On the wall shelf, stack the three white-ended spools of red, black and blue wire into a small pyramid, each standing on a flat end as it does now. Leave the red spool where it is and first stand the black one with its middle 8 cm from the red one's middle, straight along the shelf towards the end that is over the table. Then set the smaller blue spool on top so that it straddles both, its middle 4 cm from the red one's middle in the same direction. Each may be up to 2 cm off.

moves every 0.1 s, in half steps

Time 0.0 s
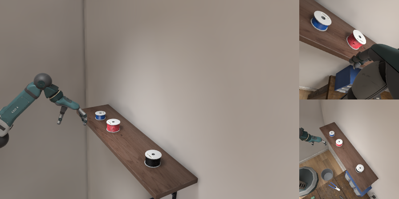C522 R419653545500600499599500516096t515488623i521606624m504606625e337671528

hold
R500494500e500494500
R500482500e500482500
R500466500e503468501
R500452500e527474503
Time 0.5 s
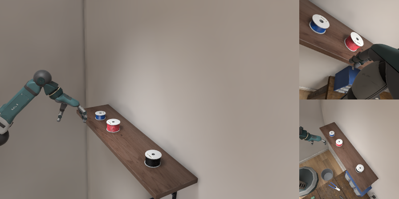C522 R419648545500600499599500516096t515488623i521606624m504606625e337668528

R500442500e538478506
R503446501e522468504
R500448500e504456499
R500452500e497452499
R503462501e473438497
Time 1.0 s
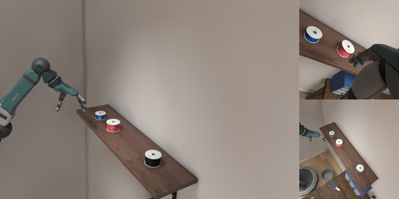C522 R419635545501600499599499516096t515488623i521606624m504606625e342658529

R503478501e459442494
hold
hold
hold
hold
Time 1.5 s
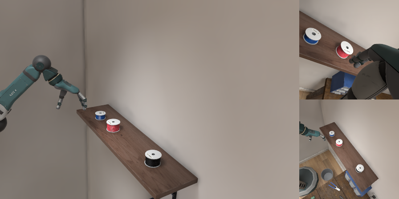C522 R419633545500600499599500516096t515488623i521606624m504606625e337651528

R499500498t500501500i500499500m500499500
R504504492503506498500t500505501i500495501m500495500
R510510483508514497500t500504501i500493501
R515516473511520495500t500506501i500494501m500495500
R525522466513524491500m500495500
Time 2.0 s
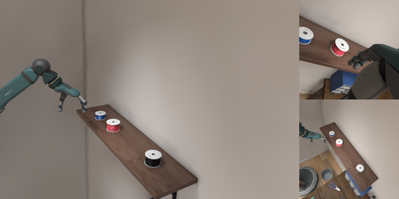C522 R422636541503600505600497506091t515494624i521598626m504601625e330647526

R530524460515528490500t500509502i500496501m500498500
R533522456518530490500t500501500i500499500m500498500
R536520453518530490500t500508501i500495501m500497500
R540520453516528489500t500515501i500491501m500494500
R542518452516528489500t500501500i500499500m500499500
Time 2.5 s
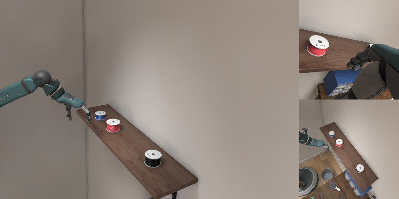C522 R432641531514597518597489479071t515507626i521590627m504595625e322644523

R542516452515526490500t500492499i500505499m500502500
R538512460512522492500m500503500
R529508468510516493500
R516504481t500498499
hold
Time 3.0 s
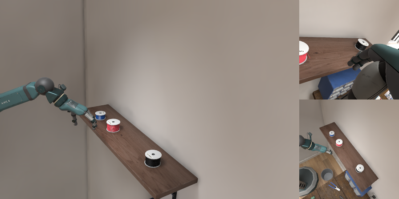C522 R439644523523594524592487464086t515497625i521597626m504597625e323645521

R501500497
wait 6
Re493488500
Re488482501
Re484474501
Re480464502
Re478462500
Re478462500
Re478462500
Re478462500
Re478462500
Re478462500
Re478462500
Re478462500
Re478462500
Re478462500
Re478462500
Re478462500
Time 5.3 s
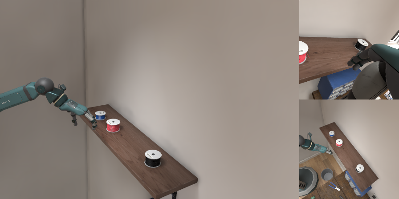C522 R439644523523595524592487464086t515496624i521597626m504597625e323645521

R500502500e486478500
Re478462500
Re484472501
Re493486500
Re493486500
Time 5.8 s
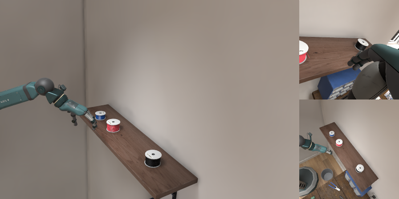C522 R439644523523595524592487464086t515496624i521597626m504597625e322642521

hold
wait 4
Re493488500
R500502500e490482500
Re486476500
Re486474500
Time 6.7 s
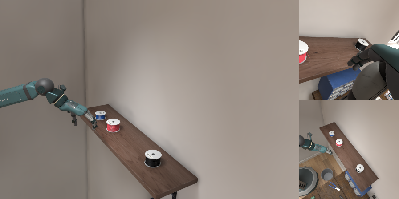C522 R439644523523595524592487464086t515496624i521597626m504597625e320640521

Re488476501
Re484466501
Re484466501
Re484464501
Re484464501
Re484464501
Re484464501
Re484464501
Re484464501
Re484464501
Re484464501
Re484464501
Re484464501
Re484464501
Re484464501
Re484464501
Re484464501
Re484464501
Re484464501
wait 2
R500498500
R500494500e500494500
R500486500e500484500
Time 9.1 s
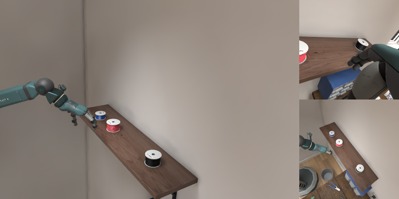C522 R439644523523595524592487464086t515496624i521597626m504597625e321639521

R500478500e500476500
R500470500e500470500
R500464500e500462500
R500456500e500458500
R500450500e503458501
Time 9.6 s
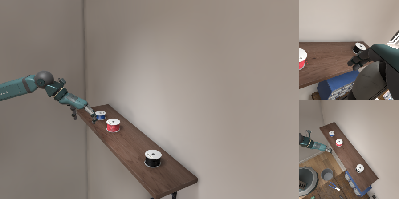C522 R439635523523595524592487464086t515496624i521597626m504597625e321631521

R500448500e507458500
R500450500e504458499
R500456500e500458500
R500460500e500458500
R500458500e500458500
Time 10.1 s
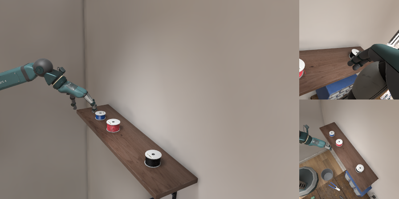C522 R439623523523595524592487464086t515496624i521597626m504597625e321620521

R500456500e500458500
R500460500e500456500
R500458500e500456500
R500454500e500456500
R500456500e500456500
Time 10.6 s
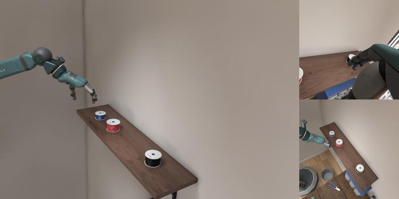C522 R439611523523595524592487464086t515496624i521597626m504597625e322609521

R500460500e497456499
R500456500e500456500
R500456500e500456500
R500456500e500458500
R500456500e500458500
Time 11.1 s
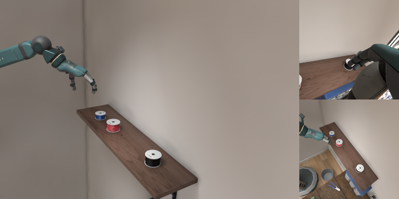C522 R439600523523595524592487464086t515496624i521597626m504597625e322598521

R500458500e500456500
R500456500e500456500
R500456500e498456501
R500456500e500456500
R500460500e497456499
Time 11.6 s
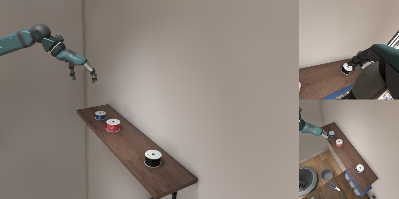C522 R439588523523595524592487464086t515496624i521597626m504597625e322586521

R500458500e498456501
R500456500e500456500
R500456500e500456500
R500456500e500456500
R500454500e500456500
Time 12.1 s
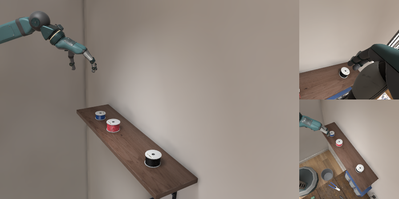C522 R439577523523595524592487464086t515496624i521597626m504597625e321575521

R499454498e500456500
R499458498e498456501
R500456500e500456500
R500456500e500456500
R500458500e498456501
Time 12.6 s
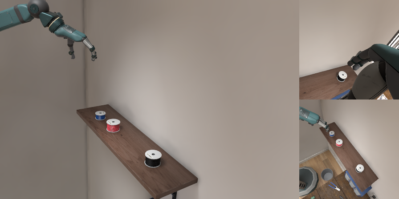C522 R439566523523595524592487464086t515496624i521597626m504597625e322563521

R500464500e496456501
R500468500e493454500
R500476500e496466501
R500484500e497482499
hold
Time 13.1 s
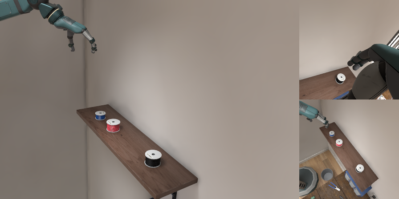C522 R439559523523595524592487464086t515496624i521597626m504597625e320554521

hold
hold
hold
R510514490503506498500
R524532479507512495500
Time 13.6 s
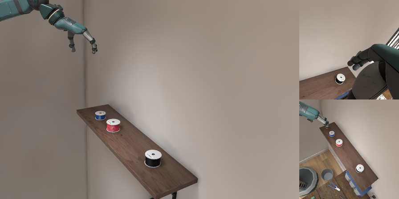C522 R441560522524594525591487462086t515496624i521597626m504597625e320554521

R539552466512516492500
R550564456513520491500
R557572449515522490500
R560574446516522489500
R563572447516522489500
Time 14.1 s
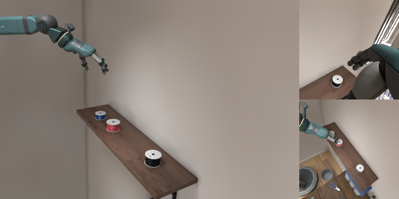C522 R455577511537588531581486444086t515496624i521597626m504597625e324555519

R563572447514520488500
R564574449512518489500
R565572450512518489500
R565572450512516489500
R566572452512516489500
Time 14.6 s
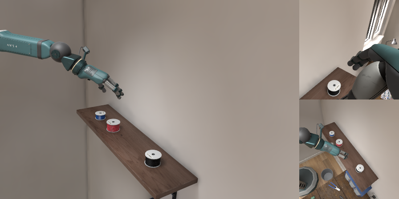C522 R473596499549580534570487430086t515496624i521597626m504597625e336561515

R566574455512514489500
R564578456510512490500
R564578459509512492500
R563580461509510492500
R561584465509508492500
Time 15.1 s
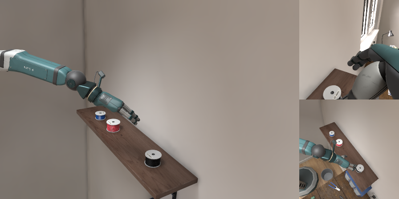C522 R491616489558573536562489422086t515496624i521597626m504597625e353574509

R557588470507508493500
R553590475505506494500
R549592479505504494500
R540594487504504495500
R532588493
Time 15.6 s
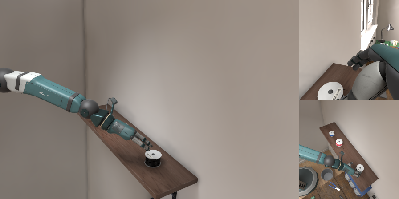C522 R504640484563569537558490419086t515496624i521597626m504597625e366591506

R520572498502500499500
R513550501
R504526502
hold
hold
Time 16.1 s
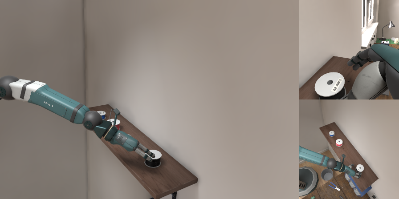C522 R506649484563568537558490419086t515496624i521597626m504597625e370599505

R499498498
hold
hold
R511510505
R523522509500498500500
R530530511
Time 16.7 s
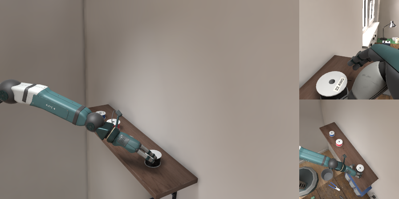C522 R509652485562568538559490420086t515496624i521597626m504597625e372603505

R531532513500498500500
R527528515
R522524514499498498500
R518518512499498498500
R513514508
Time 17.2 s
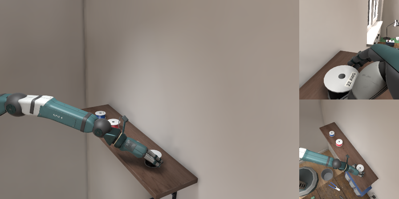C522 R515659488562568539560490421086t515496624i521597626m504597625e377617506

hold
R501502502
hold
hold
Rt500507500i500495500m500494500
Rt500513500i500489500m500488500
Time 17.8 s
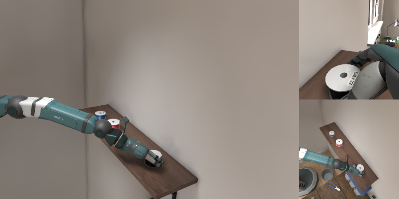C522 R515659489562568539561490421083t515498624i521596626m504596625e377619506

Rt500513500i500490500m500488500
Rt500512500i500490500m500488500
Rt500510500i500490500m500490500
Rt500497500i500496500m500495500
Rt500505500i500500499m500500499
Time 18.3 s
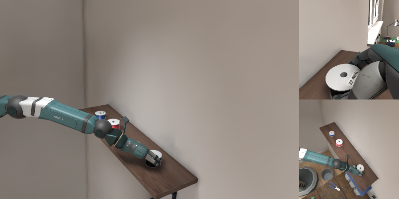C522 R515659489562568539560490421057t515509625i521582626m504581626e377619506

R500500500500500500500t500516498i500496499m500498499
Rt501526497i500490499m500495499
Rt501524496i500487499m500492499
R499498498t501525496i500484499m500489499
Rm500488498
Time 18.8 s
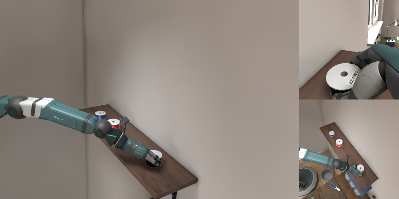C522 R515659489562568539560490421054t515513624i521582625m504582625e377619506

hold
Rm501490498
hold
R498496501
R498478501
R496458505
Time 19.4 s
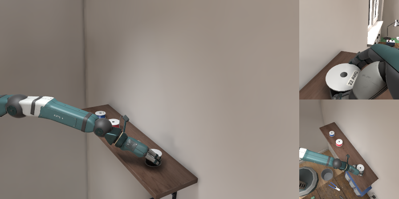C522 R515657489562568539560490421054t515512625i522581625m505581625e377618506

R487452516500498500500
R473460531
R460476544501496502500
R449490557501494502500
R440500568499492503500t503526495i499486498
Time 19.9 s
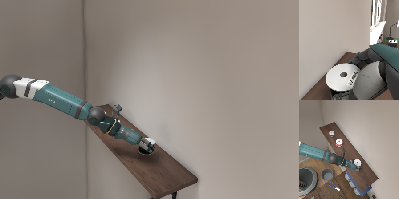C522 R506650499560568542563491423054t515512625i522581625m505581625e371599510

R433502575499492503500
R429502580502490503500
R429502583502490503500
R430504585501488504500
R430504585499488503500
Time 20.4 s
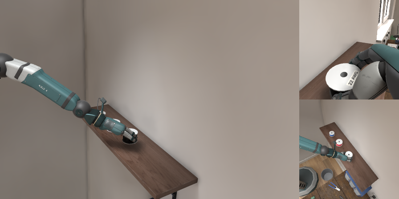C522 R487651519555569547570492429054t515512625i521581625m505581625e360580517

R436508583501488502500
R444514577501488502500
R461518563499490503500
R477518547501492502500
R491512526501496502500
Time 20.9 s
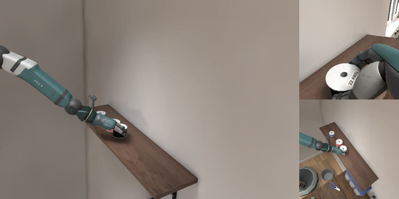C522 R476655535551569551575493435054t515512625i521581625m505581625e353573523

R496504512
hold
hold
R504504509501498502500
R509510516499496503500
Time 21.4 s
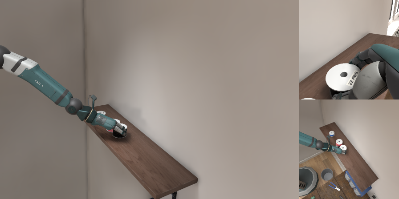C522 R476656537549570552576494436054t515512625i521581625m505581625e354573523

R509516516
R505518511
R502516506
R501512502
hold
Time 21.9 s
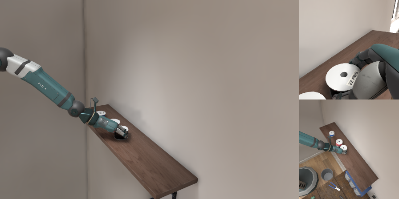C522 R478659539548570552577494437054t515512625i521581625m505581625e356576524

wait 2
Rt501513499i499493500m500495500
Rt500501500i500499500m500499500
R498502501t500498500i500502500m500502500
Rt500497500i500504500m500504500
Rt500491500i500510500m500510500
hold
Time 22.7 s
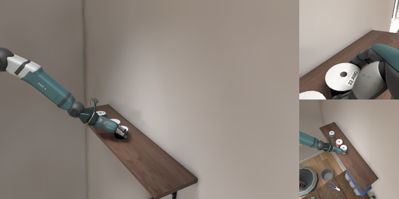C522 R477660539548570552577494437064t515507625i521586625m504586625e356576524

Rt500495500i500505500m500505500
hold
R500498500t500501500i500499500m500499500
hold
R495492493
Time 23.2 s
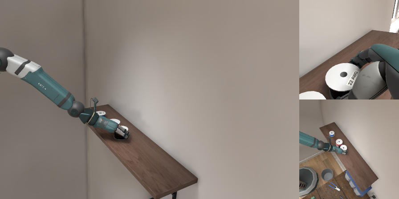C522 R477660539548570552577494436073t515503625i521590625m504590625e356576524

R486478483498502501500
R472460470498504501500
R458442463500506500500
R447440483497502502500
R438450523493492505500
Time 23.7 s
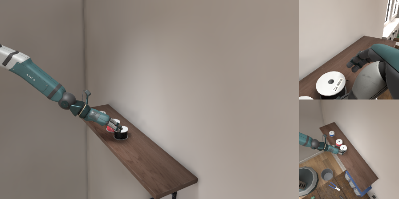C522 R468648533549571550576494435072t515503625i521590625m504590625e347567522

R440466561490484507500
R446480583488478508500
R453488593487474509500
R455492597487474509500
R453494598488474508500
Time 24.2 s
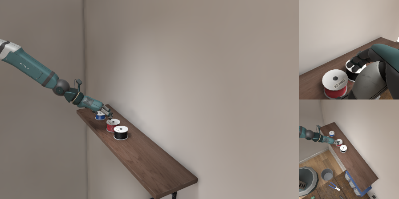C522 R454644554533580550588493453072t515503625i521590625m504590625e336560527

R453496601489474505500
R458504597491474504500
R465518590493478505500
R476526575495482503500
R485528556498488501500
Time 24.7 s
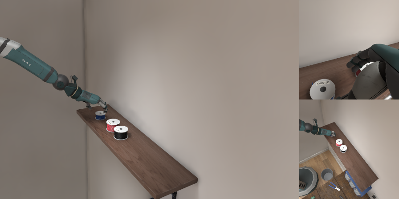C522 R444647576521584550596493471072t515503625i521590625m504590625e333560533

R493520536
hold
R498502504
R498500501500500500500
hold
hold
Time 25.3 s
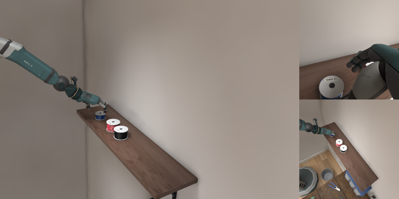C522 R443649579520584551596493473072t515503625i521590625m504590625e334561534

R504514509500498500500
R509528516
R511540524500496500500
R513542525
R509536523500496500500
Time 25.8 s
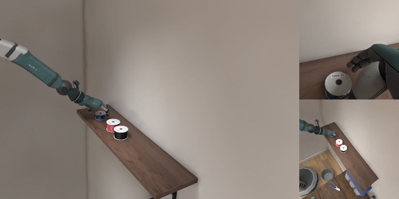C522 R445656583519584551597493475072t515503625i521590625m504590625e339564537

R506526515
R501516509
hold
R500500500
hold
Rt500504500i500494500m500494500
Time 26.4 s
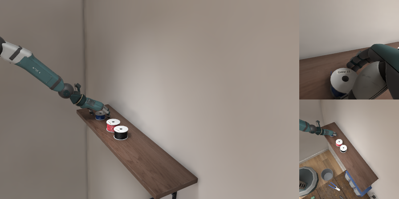C522 R446660585518584551597493476072t515503625i521590625m504590625e342566539

Rt500510500i500488500m500488500
Rt500510500i500488500m500488500
Rt500510500i500488500m500488500
Rt500509500i500495500m500495500
Rt500509500i500495500m500495500
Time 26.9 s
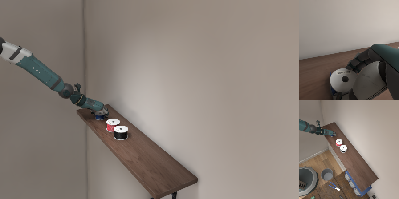C522 R446660585518584551597493476045t515515625i521575626m504575626e342566539

Rt501501499i500498499m500499499
Rt501507499i499492499m500496499
Rt501514497i499489498m500494498
Rt501517497i499489498
Rt501519497i500488498m500492499
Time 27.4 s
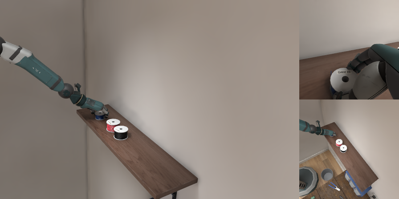C522 R446660585518584551597493476042t515516624i521573625m504573625e342566539

hold
hold
Rt501519496m500493498
hold
R500496500
R500480500
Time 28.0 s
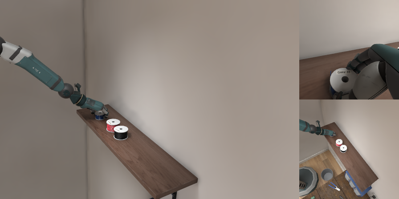C522 R446660585518584551597493476041t515516624i521572625m504572625e342566539

R502458499
R504434492500502500500
R511420480500504500500
R524430457498508501500
R537450433497510502500
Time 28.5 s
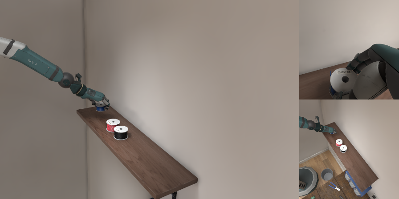C522 R449644581520584550596494473041t515516624i521572625m504572625e336562535

R547476417497514502500
R551492412497514502500
R551500409497514502500
R551502409497514502500
R551508416497514502500
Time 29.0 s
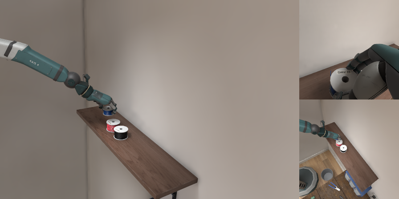C522 R462642559523586545592495462041t515516624i521572625m504572625e342564530

R549512427498512501500
R541516443498510501500
R529516461500506500500
R515510480
hold
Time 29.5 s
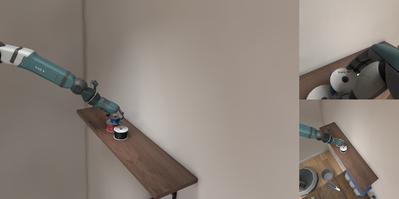C522 R471645547526587543589496455041t515516624i521572625m504572625e349569527

hold
R499500498500500500500
R500502500
R505512504498498501500
R509522506498496504500t500519496
R508524504498498504500
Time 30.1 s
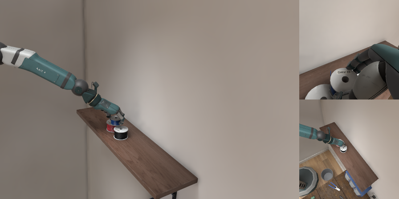C522 R472648547524588542590496456041t515516624i521572625m504572625e351571527

R504518502
hold
hold
R500502500
hold
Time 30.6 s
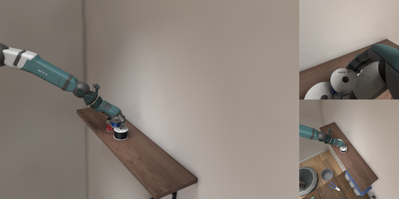C522 R472650547524588542590497456041t514516624i521572625m504572625e352572527

Rt501515498i499491498m500495499
Rt500505500i500497500m500498500
Rt500499500i500501500m500501500
Rt500497500i500503500m500503500
Rt500496500i500505500m500505500
Rt501490500i500514500m500513500
Rt501494500i500511500m500511500
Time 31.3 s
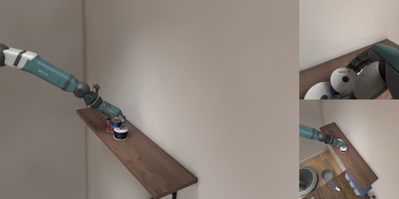C522 R473650547523588542590497456054t514510624i522579626m504579626e352572527

Rt501498500m500507500
hold
hold
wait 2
R499496498
R494480492
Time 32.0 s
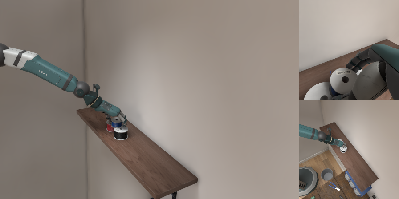C522 R473649547523588542590497456063t515508624i521586626m504586625e352572527

R486458480500502500500
R476434465500506500500
R467418455500506500500
R456422450500508500500
R450432449500508500500
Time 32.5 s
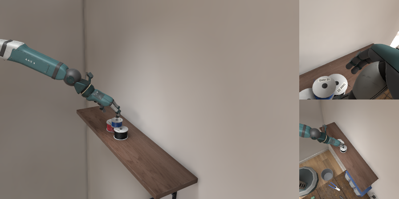C522 R465632537526588540587496451063t515508624i521586626m504586625e341564524

R456450457500508500500
R466466468
R483484482
R495494493
hold
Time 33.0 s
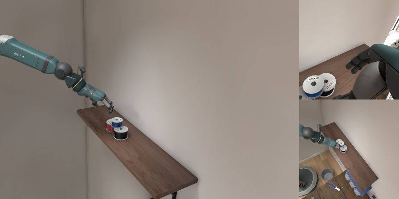C522 R459626531527588539586496449063t515508624i521586626m504586625e333559522

hold
hold
hold
hold
hold
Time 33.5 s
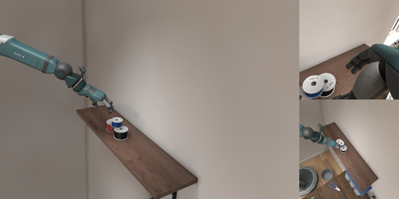C522 R459626531527588539586496449063t515508624i521586626m504586625e333559522

hold
hold
hold
hold
hold
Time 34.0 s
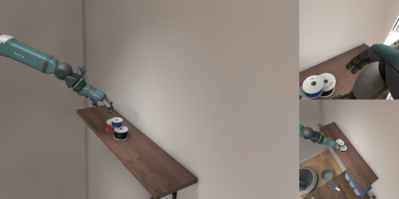C522 R459626531527588539586496449063t515508624i521586626m504586625e333559522

done
